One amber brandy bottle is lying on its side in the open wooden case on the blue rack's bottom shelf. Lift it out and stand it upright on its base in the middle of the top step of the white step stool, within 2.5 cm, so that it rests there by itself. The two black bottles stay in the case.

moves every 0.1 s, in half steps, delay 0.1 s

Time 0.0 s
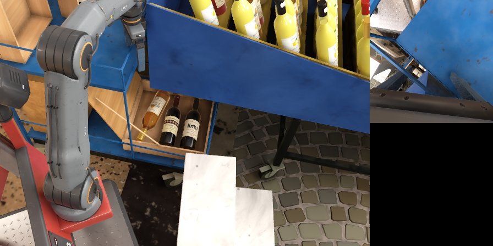C555 R461764514500600500460500592128e435660417

hold
R499488487
R495470472
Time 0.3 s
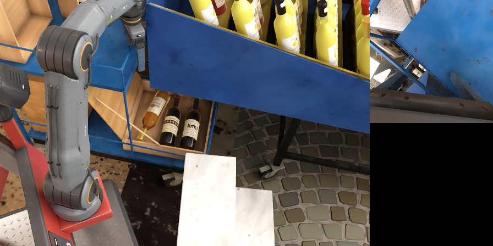C555 R461763514499600500460500592128e435659417

R493450453505496502500
R495440441512490503500
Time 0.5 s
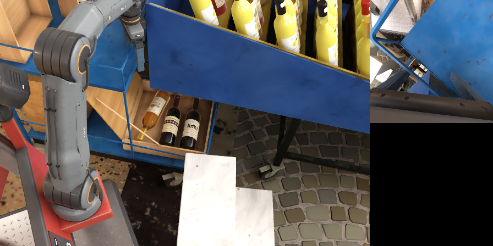C555 R460760511499600500460500592128e435659414

R496436439518486506500
R494438446523484508500
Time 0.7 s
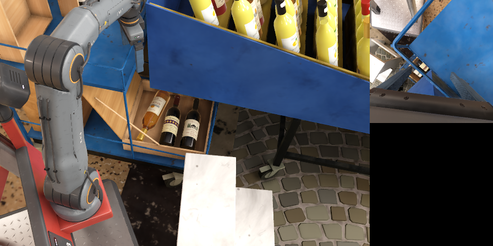C555 R460752503497600508455492589128e432655399

R504442459521486508500
R516442471519486505500
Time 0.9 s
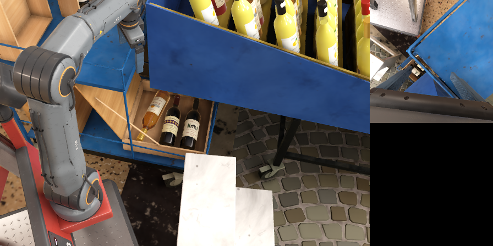C555 R459747499494599514451485586128e430654394

R533454481517488504500
R548464486514488503500
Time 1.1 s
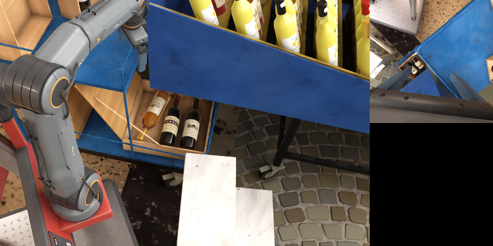C555 R463740496491597522447477581128e428653385

R561482489512490502500
R566500492512490502500
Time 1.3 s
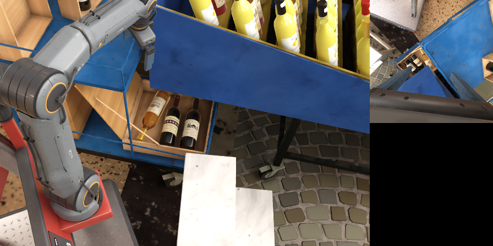C555 R467738495490596525444473579128e427653384

R565522494511490500500
R558542497509490501460
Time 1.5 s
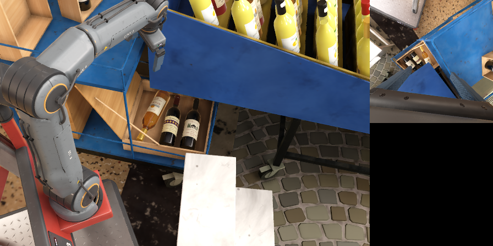C555 R474739495488595529442469575128e428653385

R546564500509490501460
R536584504511490500460
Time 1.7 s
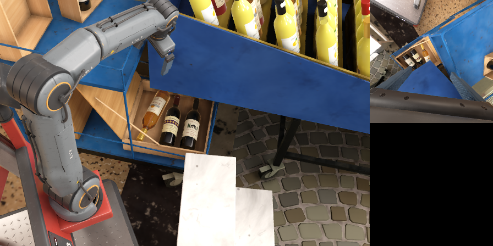C555 R481746494486594532439466571128e431653388

R525598507510490498500
R517606508510488498460
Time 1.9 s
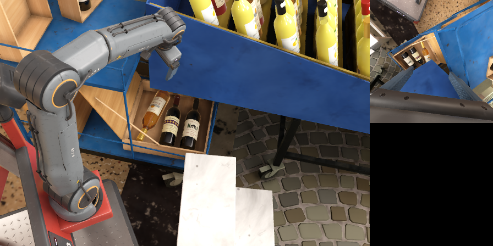C555 R484756495485592535436463567096e434654391

R510610509510488498476
R507610510510488498500
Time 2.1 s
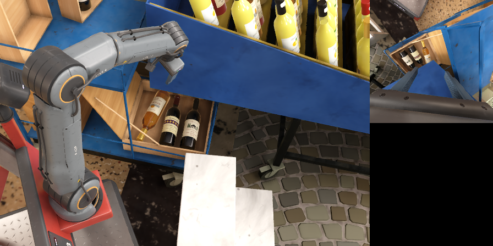C555 R485767496483591538433461563072e438655396

R503612512511488500500
R501612513511488500500
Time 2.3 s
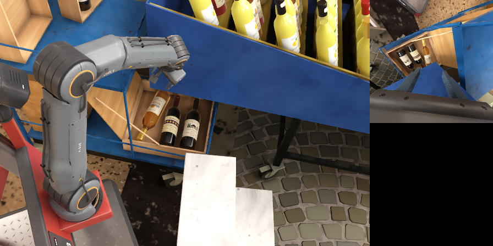C555 R485779497482590540430459558072e442656401

R498612512510488498500
R497610512510488498500
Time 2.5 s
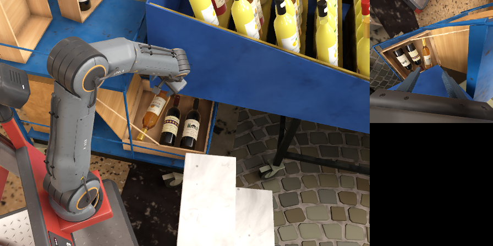C555 R485788498480588542428458555072e445657404

R495610513511488500500
R496610517511490500500
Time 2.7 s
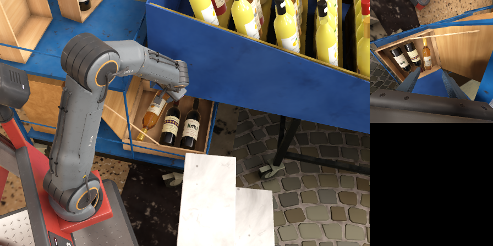C555 R485802500478586545425455549072e454662414

R495612519510490498500
R494608522510488498500
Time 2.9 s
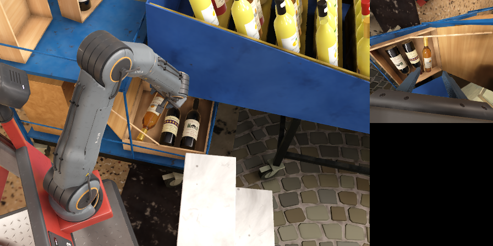C555 R484814502477585547423454545072e461667422

R495606528510488498500
R498604536511490500500
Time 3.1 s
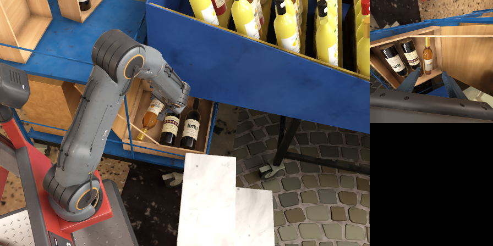C555 R484825505475583549421453540072e467674430

R496600541509490501500
R495594544508492499500
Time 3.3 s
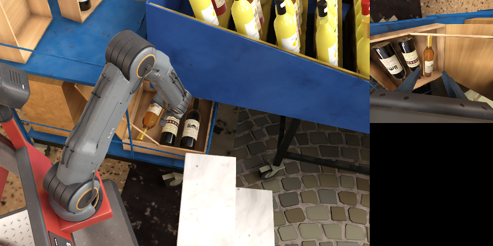C555 R483836509472582551420451535072e473683438

R492580543506494498500
R490568539504496498500
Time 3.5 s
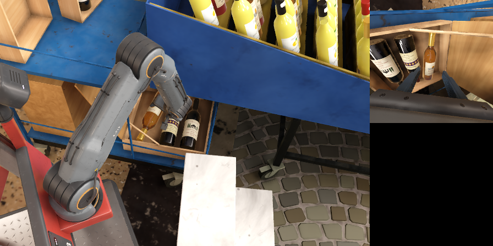C555 R482845513472581552419451532072e476690444

R490554537
R489544531
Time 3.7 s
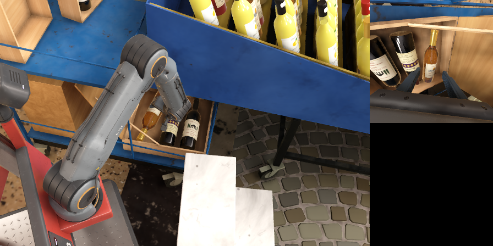C555 R482850516471581552419451531072e477693447

R492526521
R498510510
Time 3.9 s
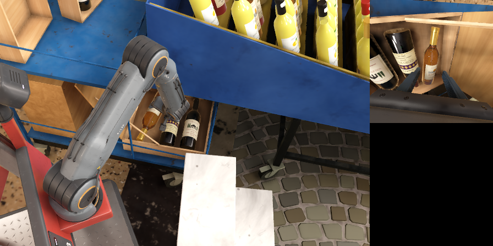C555 R480855519471581552419451531072e478699451

R499500503
hold
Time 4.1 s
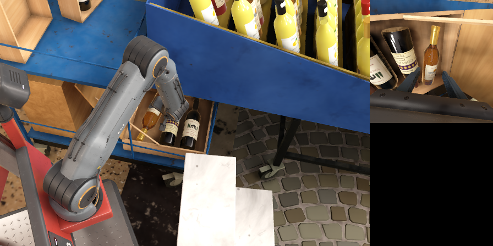C555 R480855520472581552419451531072e478699452

hold
R494514511
R487538530503500501500
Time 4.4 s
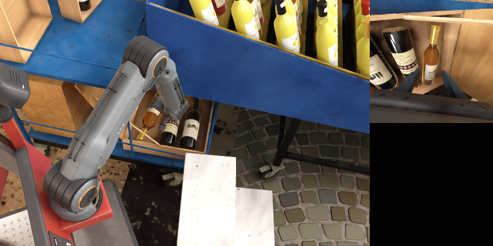C555 R480855520472580552419451531072e478700452

R480554541
R483552542
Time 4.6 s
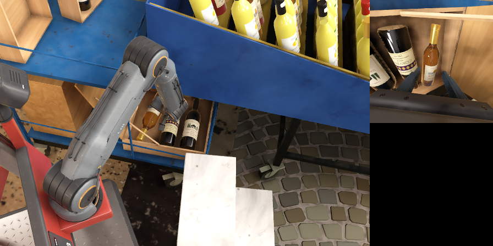C555 R478860524471580553419450531072e478705457

R486546539
R488542533
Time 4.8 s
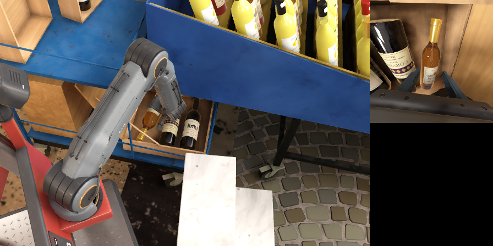C555 R477864527471580553419450531072e477708459

R488536529
R489532524
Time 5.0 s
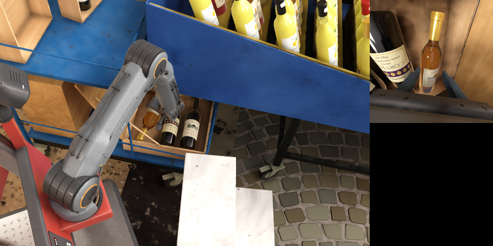C555 R476869531471580553419450531072e477713462

R492526521
R492522517
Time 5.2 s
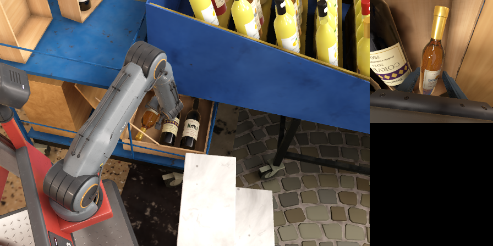C555 R475872533471580553419450531073e476716464

R495514513
R495512509
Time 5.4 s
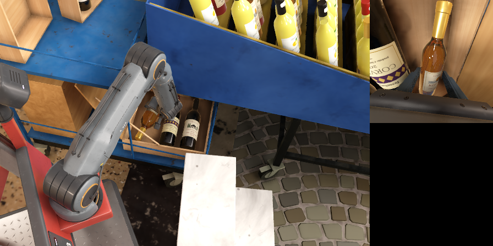C555 R474875535471580553419451531073e475719466

R498506505
R499502503
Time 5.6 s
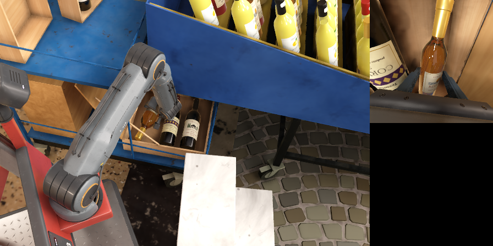C555 R473876536471580553419451531073e475720466

R501498502500500500460
R501498502500500500460
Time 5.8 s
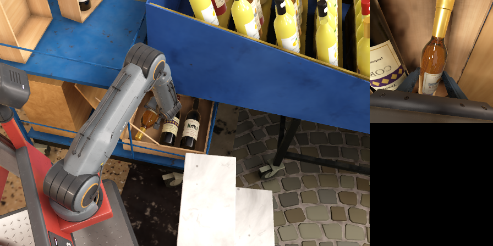C555 R473876536471580553419450531073e475720466

R501500502500500500460
hold
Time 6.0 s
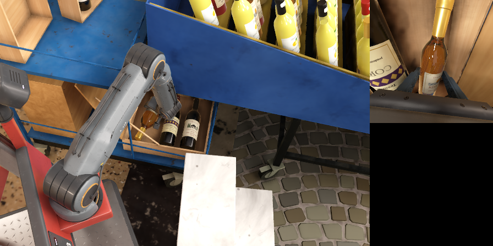C555 R473876536471580553419451531073e475720466

R498498501502498499460
R498498501502500499490
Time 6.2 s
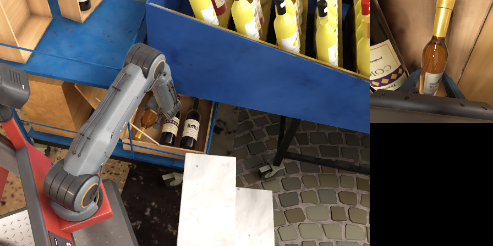C555 R473876536471580552419451531067e475720466

R500498500502500499490
R500498500502500499490
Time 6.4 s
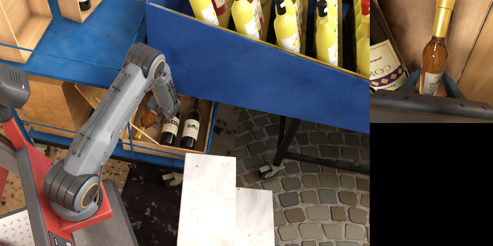C555 R473876536471580553419451531067e475720467

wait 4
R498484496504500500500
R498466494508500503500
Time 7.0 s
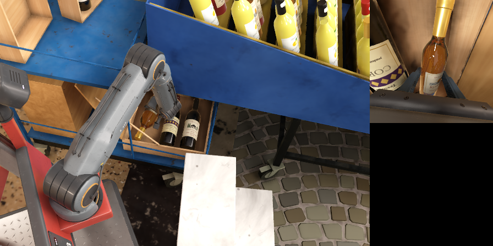C555 R473876536471580553419450531067e475720466

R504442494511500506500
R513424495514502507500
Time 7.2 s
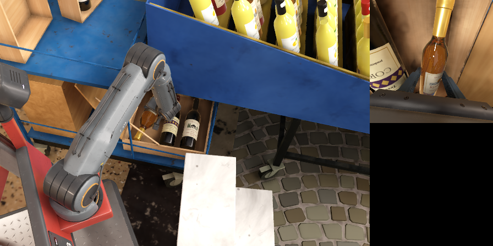C555 R473873535471578555419449530070e476717464

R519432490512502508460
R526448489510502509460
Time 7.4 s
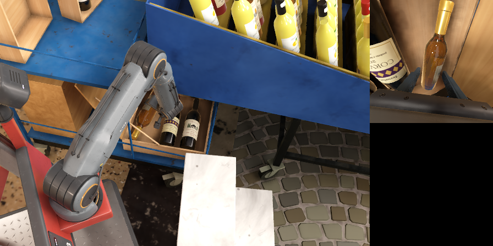C555 R474865535469575559421446528072e477712461

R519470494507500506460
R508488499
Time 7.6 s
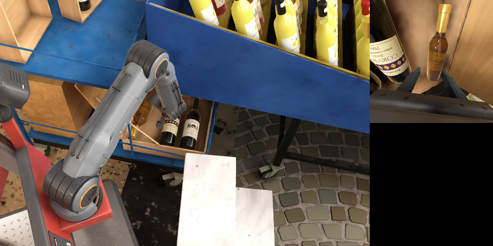C555 R477860534468572562423442527067e479710458

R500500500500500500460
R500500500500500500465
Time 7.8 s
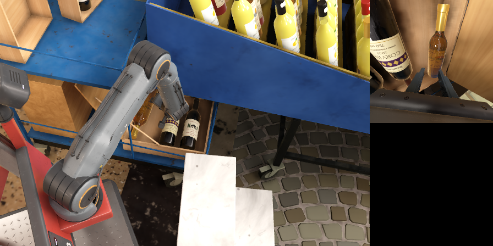C555 R478860534467571562423442526035e479710458

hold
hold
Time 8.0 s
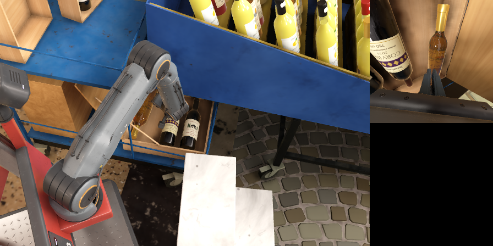C555 R478860534467571562423442526000e479710458

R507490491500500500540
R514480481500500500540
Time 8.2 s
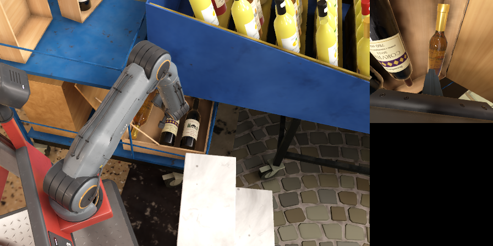C555 R478860534467571562423442526000e479710458

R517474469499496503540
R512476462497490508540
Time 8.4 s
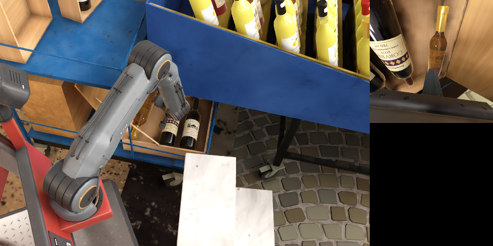C555 R479857531467571562423442526000e481707455

R506480458496484510540
R499488461497482512540
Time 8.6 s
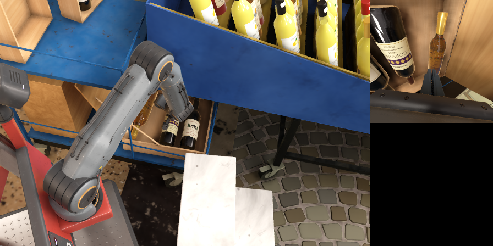C555 R481855528464571560423440524014e482706454

R496494465496482510537
R496496469496484510500
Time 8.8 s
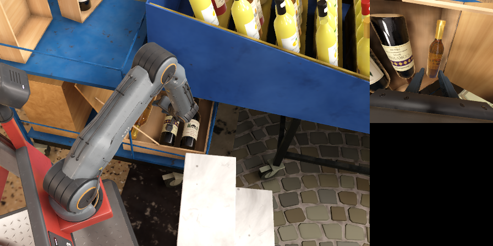C555 R480853523455570556425437519064e486707451

R495496474497488508500
R495496478499490507500
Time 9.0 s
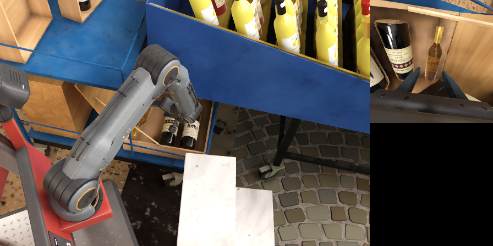C555 R480853521451569553426435516073e486707451

hold
R500500496499498503500
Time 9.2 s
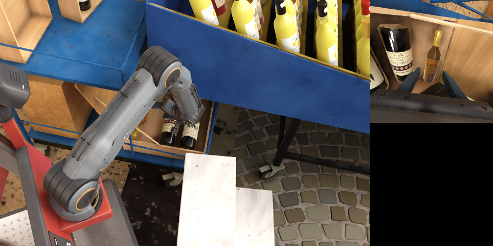C555 R479853518447568551427433514073e488708450

R500500500
hold
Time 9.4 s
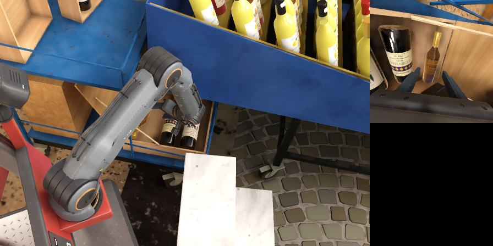C555 R479853518447568550427433514073e488708450

R499498503
R497498508500508496500
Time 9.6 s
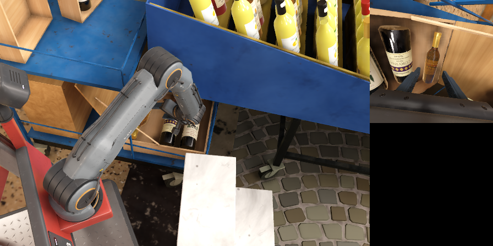C555 R479853518446568550427433514073e488708450

R492502517501514493500
R483518527502512495500
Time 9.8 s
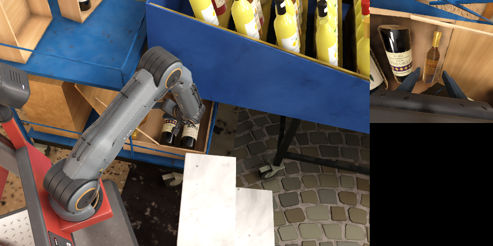C555 R479852519448568551427433515073e487707450

R474536537
R469546544
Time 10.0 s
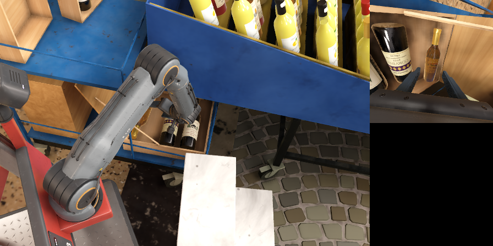C555 R477855522452569554426435519073e485709454

R468548546
R470548543
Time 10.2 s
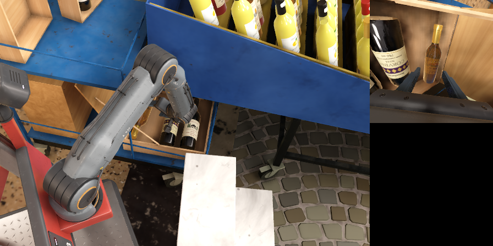C555 R474860527452569554426435518073e483714458

R471544539
R474538535
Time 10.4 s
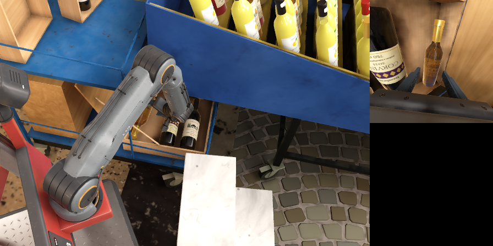C555 R471865531452569554426435518073e481718462

R478532531
R482528525
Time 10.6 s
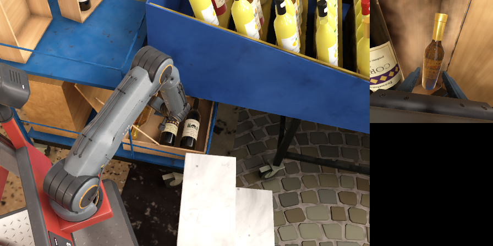C555 R468869535452569554427435518073e480722464

R486522519
R489516515
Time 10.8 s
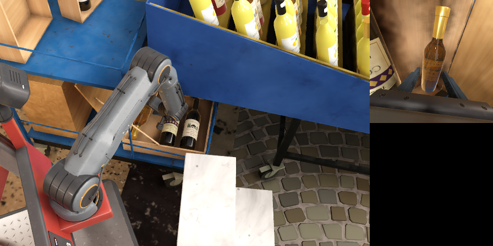C555 R466872537452569554426435518073e479724466

R493510509
R502506504
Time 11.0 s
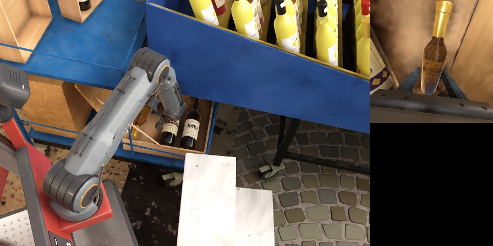C555 R465873539452569554426435518073e478726467

R509504501501502497500
R518504497499502494500
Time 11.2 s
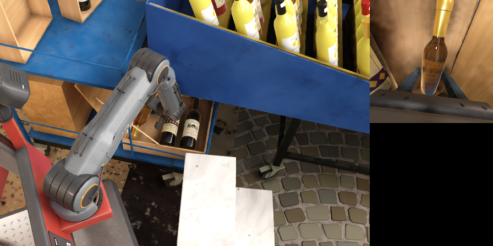C555 R465874539452569554426435518073e478726467

R524506496497502488500
R525510498497502482500
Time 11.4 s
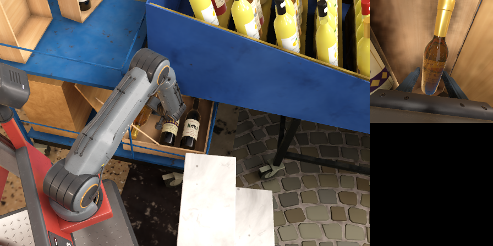C555 R467873539454570555425436518075e479725466

R522518500497504477500
R516522502497504477507
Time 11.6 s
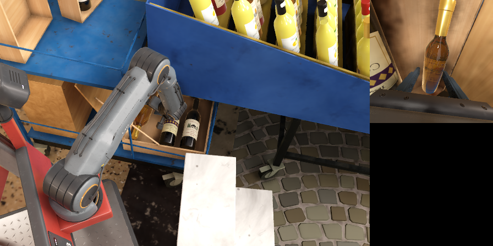C555 R469873538457572555422440518076e478723466

R512526502495504478490
R508528503494504481500
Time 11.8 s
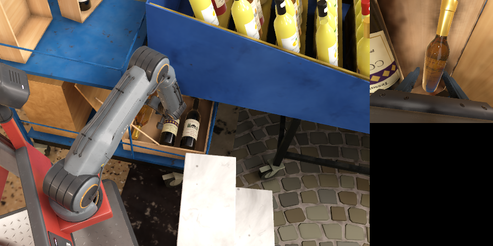C555 R470872538460573555420442518076e478722466

hold
hold
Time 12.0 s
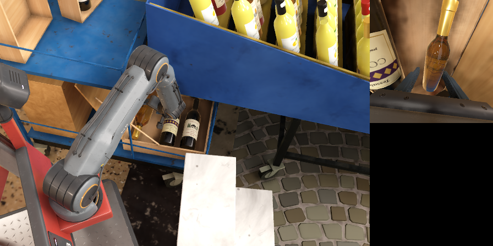C555 R470872538461574555420443518077e478721466

R506534504494506485460
R506534504494506485460
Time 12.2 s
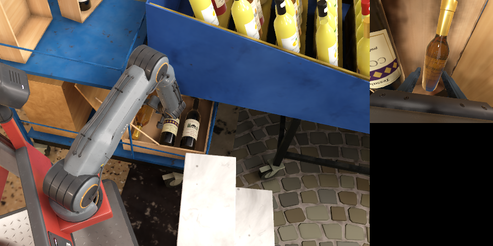C555 R470872538460573555420443518071e478721465

R506540499493504483460
R506540499493504483490
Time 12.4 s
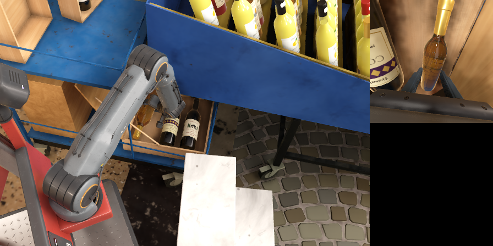C555 R470871539461573556420443518058e477721465

R506540499494504485490
R506540499492504486490
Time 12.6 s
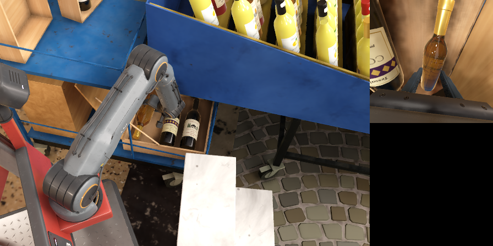C555 R470871539461573556420443518058e477721465

hold
hold
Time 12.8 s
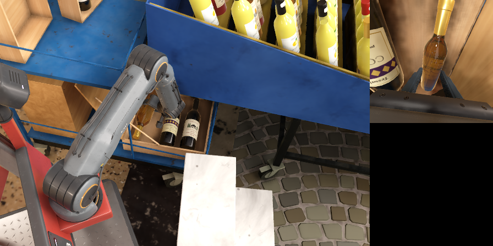C555 R470871539461573556420443518058e477721465

R504530498
R504520498493506488518
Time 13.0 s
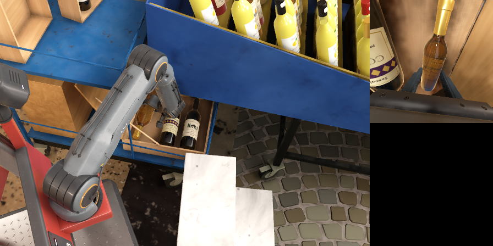C555 R470871539461573556420443518058e477720465

R505510496492508492500
R506500493492508497500
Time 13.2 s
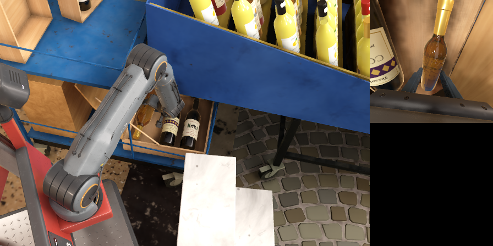C555 R470871539462574556419444519058e477720465

R504496483494506501500
R501494476496506502500
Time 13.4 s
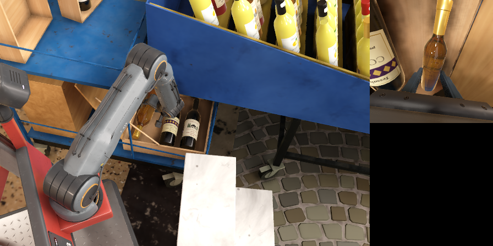C555 R471870538463575555420444522057e476719465

R502492480498504501500
R503492488
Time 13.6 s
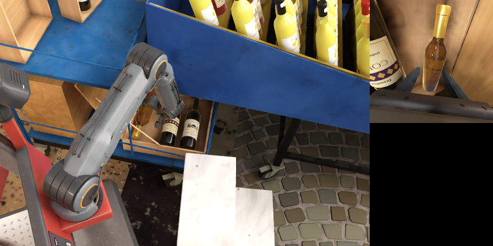C555 R471870535464575555421444525076e477717464

hold
R502498499
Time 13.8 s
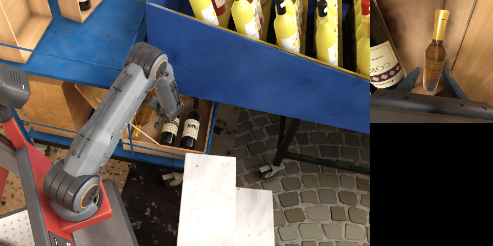C555 R471869534464575555421444525076e477716463

hold
hold
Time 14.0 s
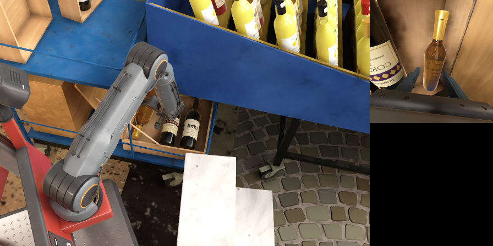C555 R471869534464575555421444525076e477716463

R493506505501498502500
R486512513503496503500
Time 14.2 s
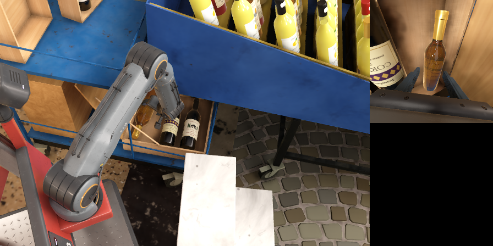C555 R471869535464575555421444525076e477716464

R484518518
R486520519
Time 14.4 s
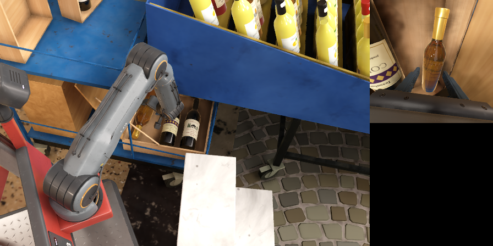C555 R469871536462574555421443523076e476719465

R490522517
R493518514
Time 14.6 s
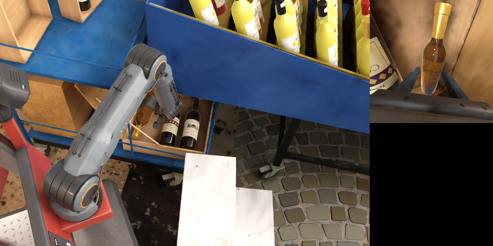C555 R468873538462574555421443523076e476720466

R493512509
R497506508500498500460
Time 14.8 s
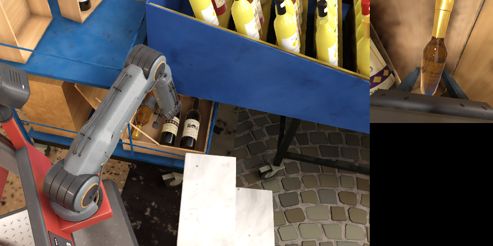C555 R467875539462574555421443523076e475723467

R498504505500498500460
R499502503500500500460
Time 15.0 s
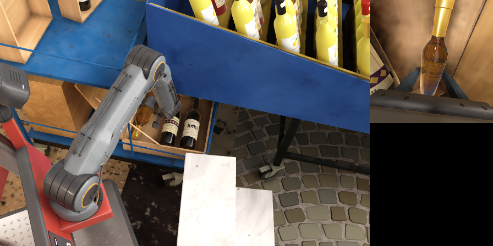C555 R467875540462574555421443522076e475723468

hold
R500500500500500500460
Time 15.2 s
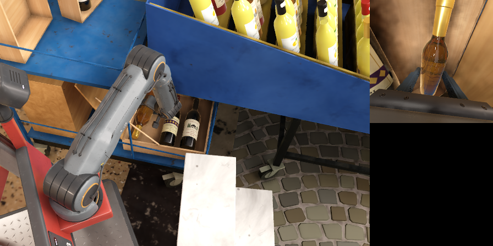C555 R467875540462574555421443523069e475723468

R500500500500500500490
R500500500500500500490
R500500500500500500490
hold
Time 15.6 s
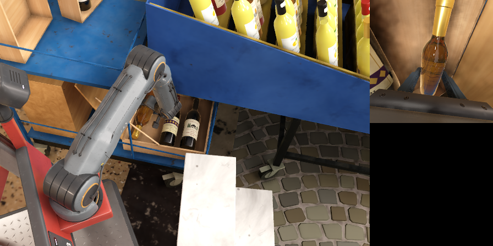C555 R467875540461574555422442523069e475724468

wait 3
R507490495503502501500
R513478490505502502500
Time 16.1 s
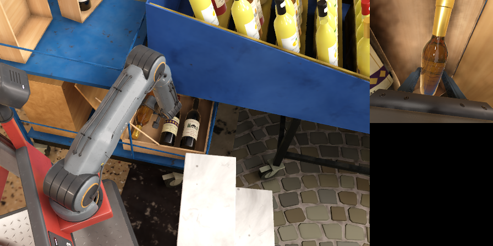C555 R467875540461574555422442523069e475724468

R522460486508502503500
R528442488510502504500
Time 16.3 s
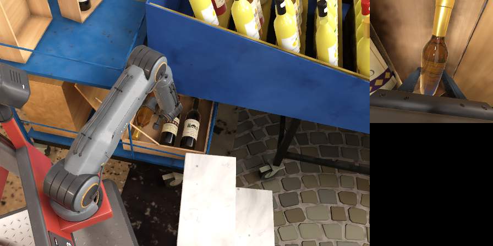C555 R469873538462573557422441522069e477722466

R537424484511504506500
R540424483510504509500
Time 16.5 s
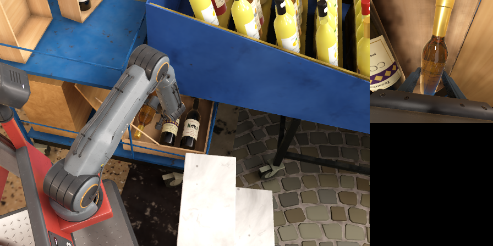C555 R472867536461570559423439522069e479718463

R544432486510502509500
R540450487509502507500
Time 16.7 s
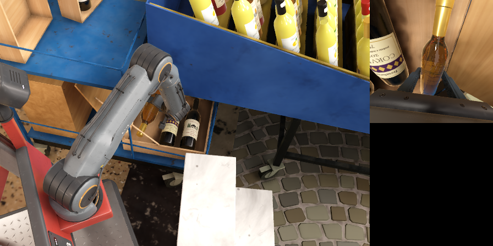C555 R475862535460568561425437521069e480715461

R525466494
hold
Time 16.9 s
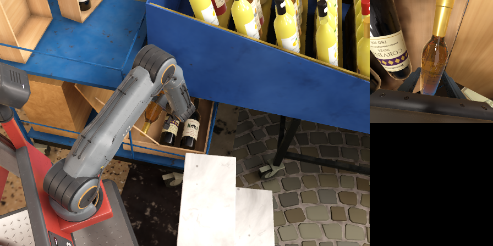C555 R479858534460566563426436520069e483713458

hold
R502490499503500503500
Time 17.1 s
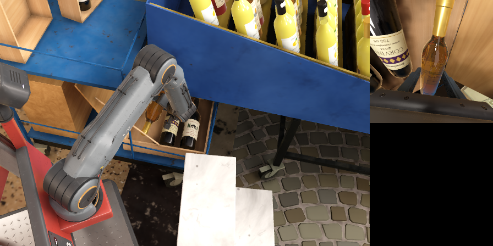C555 R479858534460566563426436520069e483712457

hold
R516484496504500505500
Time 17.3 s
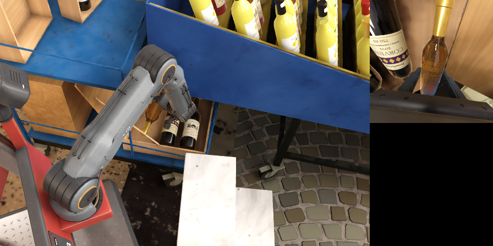C555 R480858534459566563426435520069e484713457

R537474491507500506500
R562468482508500508500
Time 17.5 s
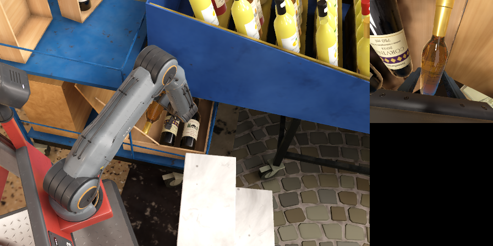C555 R483856533458565564427434519069e486713455

R576470479506502508500
R576480470501500508500
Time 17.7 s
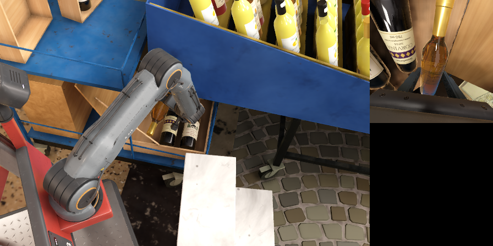C555 R490854531456563564429432518069e491714452

R564484457499500507500
R553482441493498505500
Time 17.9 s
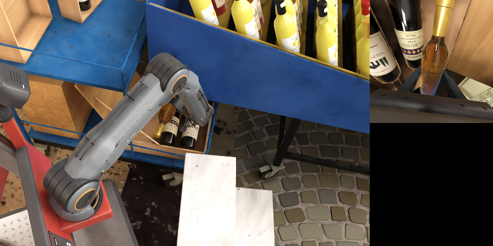C555 R497853527454563563431431519069e495714448

R544474425489496505500
R538460415484494504500
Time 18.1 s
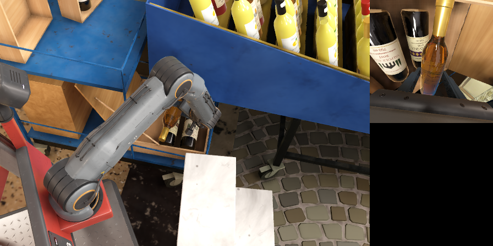C555 R501852522453565560431431521069e496714446

R534444405477494503500
R529428405473494503500
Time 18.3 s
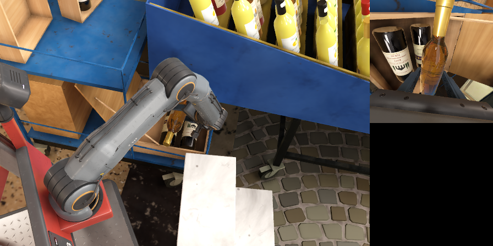C555 R505847510451570552431432526069e498707439

R524420409473492503500
R522416413471492504500
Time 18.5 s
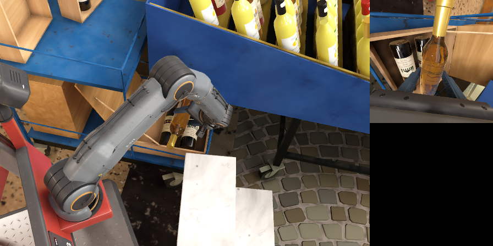C555 R508840500449575542430435531069e496700434

R520412415471492504500
R521410417470492502500
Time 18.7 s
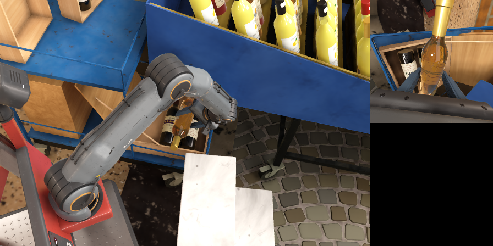C555 R510832492447579531430439537069e493694430

R519408418470492502500
R518408420471492504500
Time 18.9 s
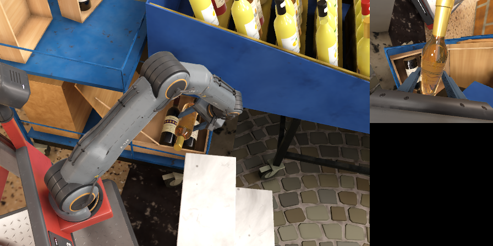C555 R512826485447582523429443540069e492691428

R519406418469492504500
R521408417469492504500
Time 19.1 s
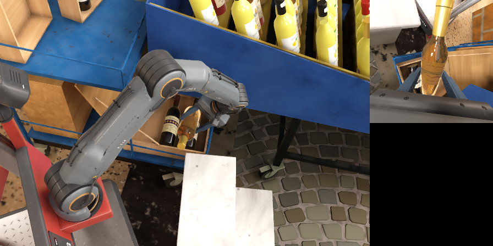C555 R514817476446583512428447544069e489686425

R519408418468492503500
R519408416468490503500
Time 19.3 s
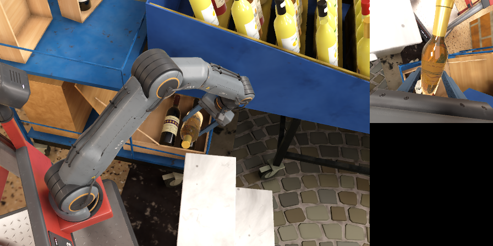C555 R516809468445584500427452548069e487683422

R519408416468490503500
R522410413467492503500
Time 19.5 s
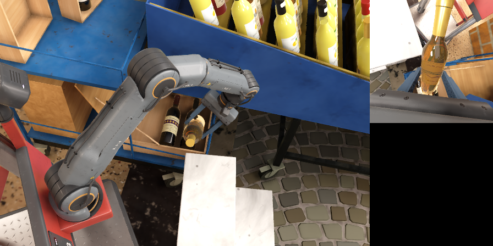C555 R518800459445583488425458551069e485680420

R521412411467492503500
R519420407467490503500
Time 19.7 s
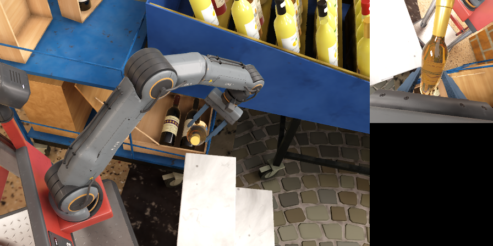C555 R520792449446581477424464554069e484678418

R521426400465490504500
R520434394463490505500
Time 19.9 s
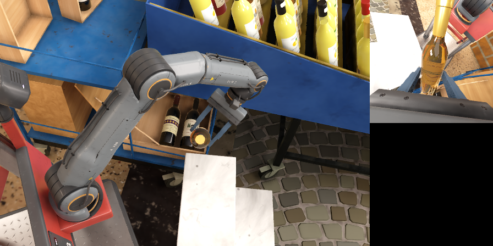C555 R522785440446577465422470555069e483677417

R520444387461490506500
R519454386460490504500
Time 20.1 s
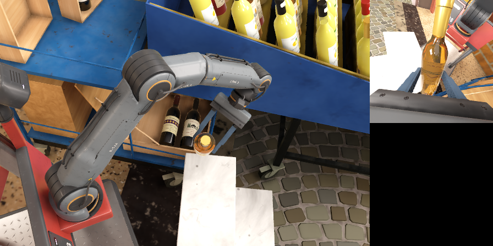C555 R525778425447569451420478556069e483676414

R521462387460492504500
R520472394463492505500
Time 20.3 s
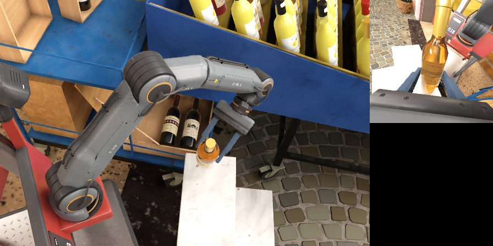C555 R527775413449562440418486556069e484676412

R518484403467492505500
R512498417471492504500
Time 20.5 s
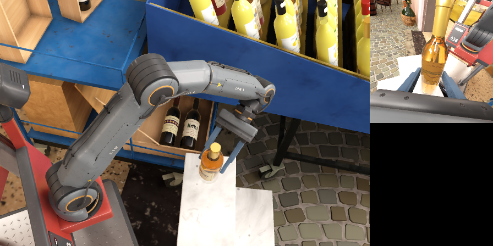C555 R529774405450556434417490555069e485676412

R510512433476494504500
R506528454482496503500
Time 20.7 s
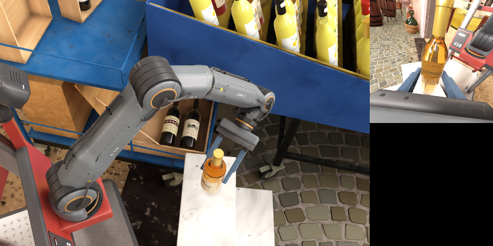C555 R530774396451550428416495554069e487677411

R505540472486496504500
R501540487
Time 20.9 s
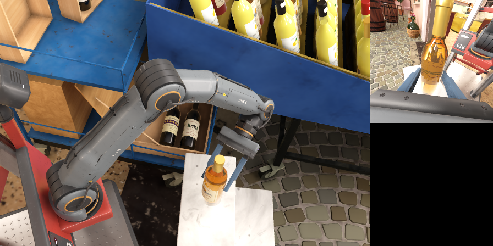C555 R531780392452545425415498553069e491680411

R500534496
R498518501
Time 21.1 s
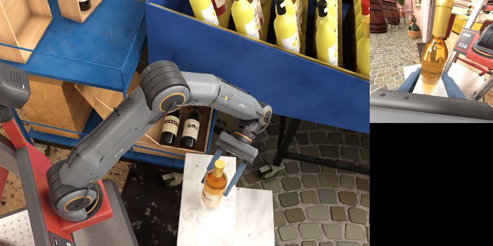C555 R531783391452545424415498552069e492682412

R499504503496500502500
hold
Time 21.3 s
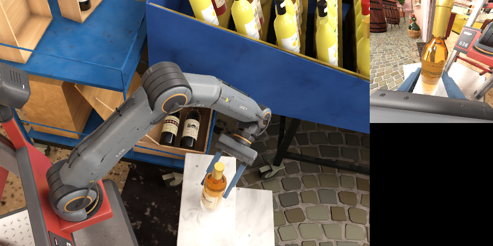C555 R531786391452545424415498552069e493683412

R501492502
R501492502494500502500
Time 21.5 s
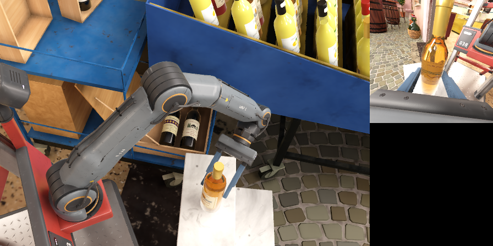C555 R531786391452545424415498552069e493683412

hold
R500492500494500502500
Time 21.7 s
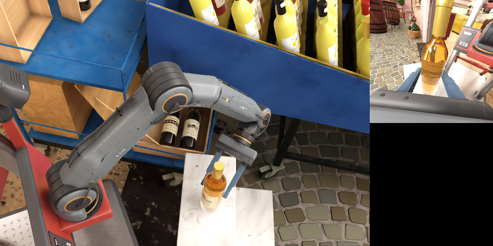C555 R531786391452544424415499552069e494684413

hold
R499492503494500502500
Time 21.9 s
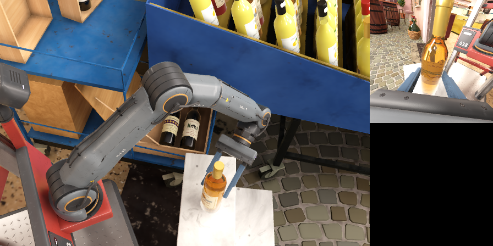C555 R531786391452543424415499552069e494684413

R495496504
R494500507494500502500
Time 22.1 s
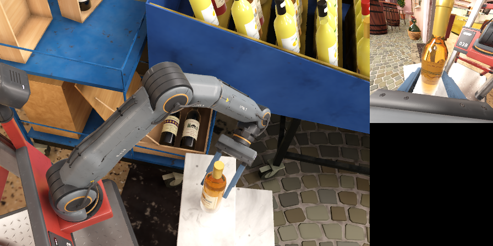C555 R531786391452543423415499552069e494684413

R493500505493500503500
R494498507
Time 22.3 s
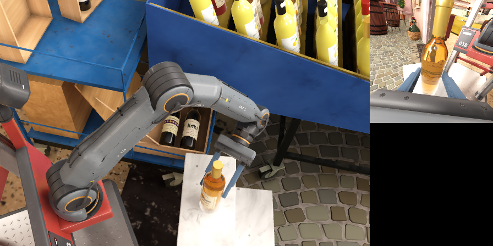C555 R530787392452542423415499552069e494685413

R493500505
R495502504496500502500
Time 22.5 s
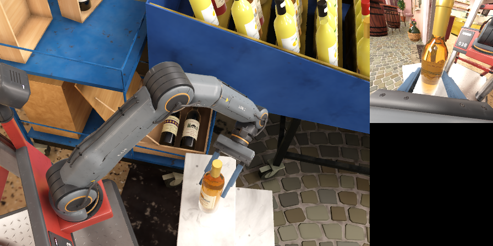C555 R530788392452541422415500552069e495685414

R499502503
R501492502
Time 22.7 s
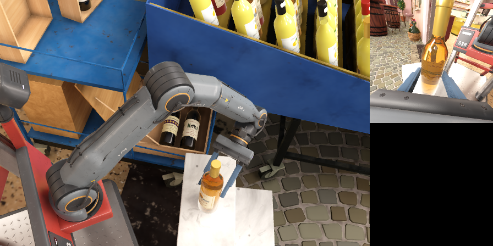C555 R529789392452541422415500552069e495686415

hold
hold
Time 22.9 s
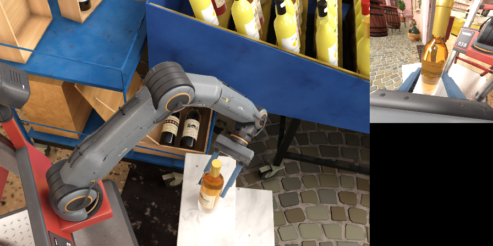C555 R529789392452541422415500552069e495686415

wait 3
R499500498500500500526
hold
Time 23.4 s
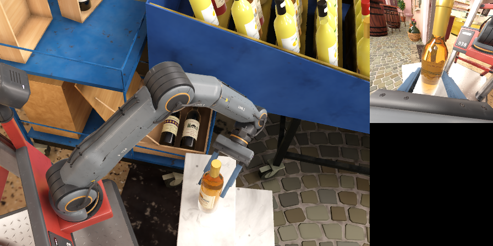C555 R529789392452541422415500552069e495686414

hold
hold
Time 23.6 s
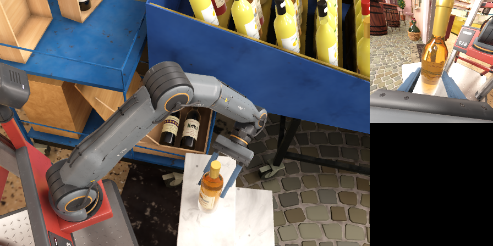C555 R529789392452542423415499552069e495685414

hold
R500500500
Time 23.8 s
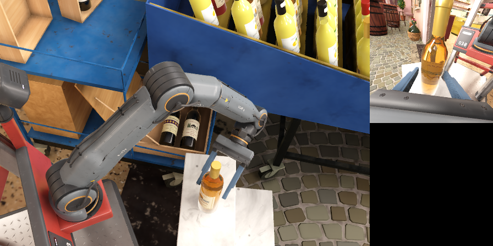C555 R529788392452541422415499552094e495685414

hold
R503496507
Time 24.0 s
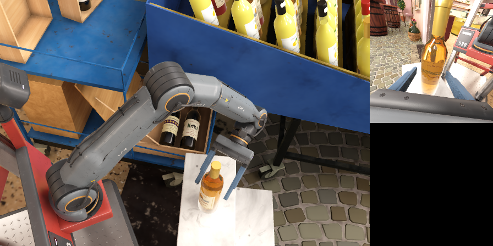C555 R529788392452541422415500552095e495686415

R510490518
R520482533
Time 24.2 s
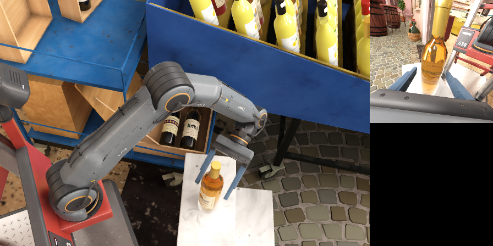C555 R530788393452541422415500552095e495686415

R527478543
R531474552
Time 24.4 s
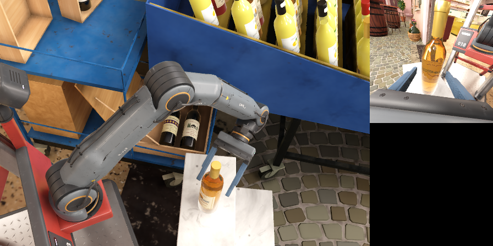C555 R532786397452541422415500552095e495687417

R531472552
R528476545
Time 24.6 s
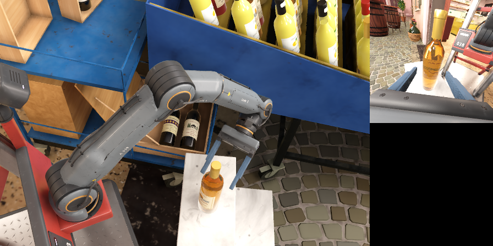C555 R535784401452541422415500552095e496688418

R522480536
R514490522
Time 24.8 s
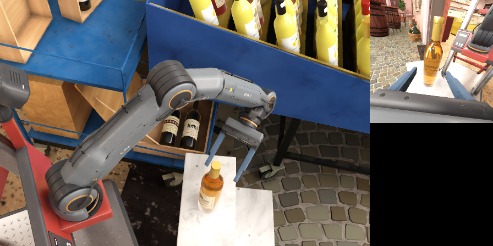C555 R538781406452541422415500552095e497690420

hold
hold
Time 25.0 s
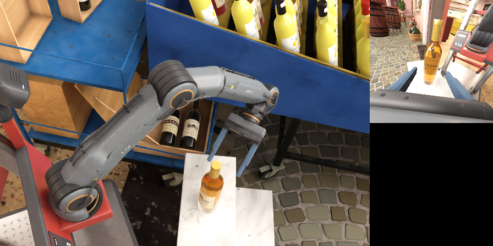C555 R539780409452541422415500552095e497691421

R499498498
hold
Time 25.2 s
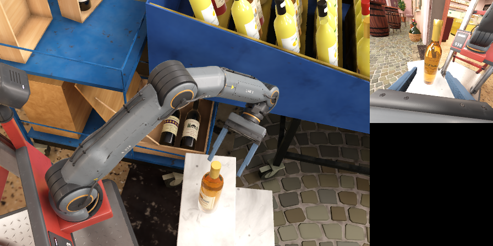C555 R539780409452541422415500552095e497692421

hold
hold
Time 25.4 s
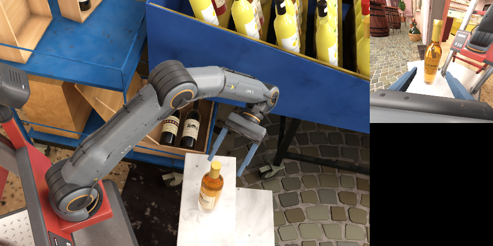C555 R539780409452541422415500552095e497691421

hold
hold
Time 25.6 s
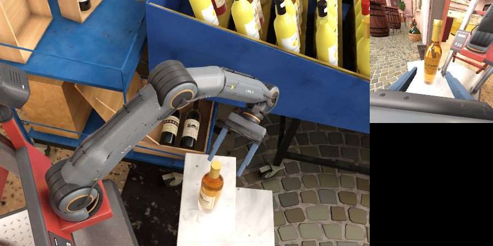C555 R539780409452541422415500552095e497691421

hold
hold
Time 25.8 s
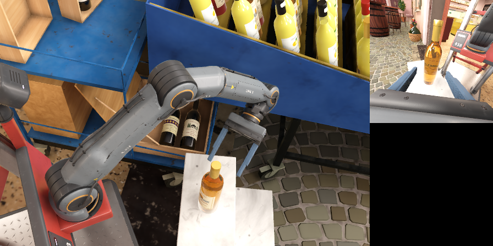C555 R539780409452541422415500552095e497691421

hold
hold
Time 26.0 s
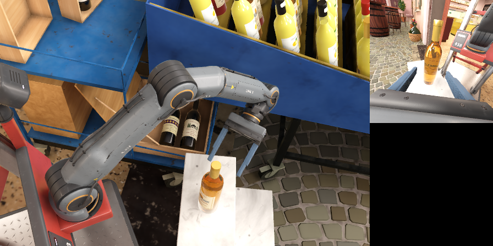C555 R539780409452541422415500552095e497691421

done
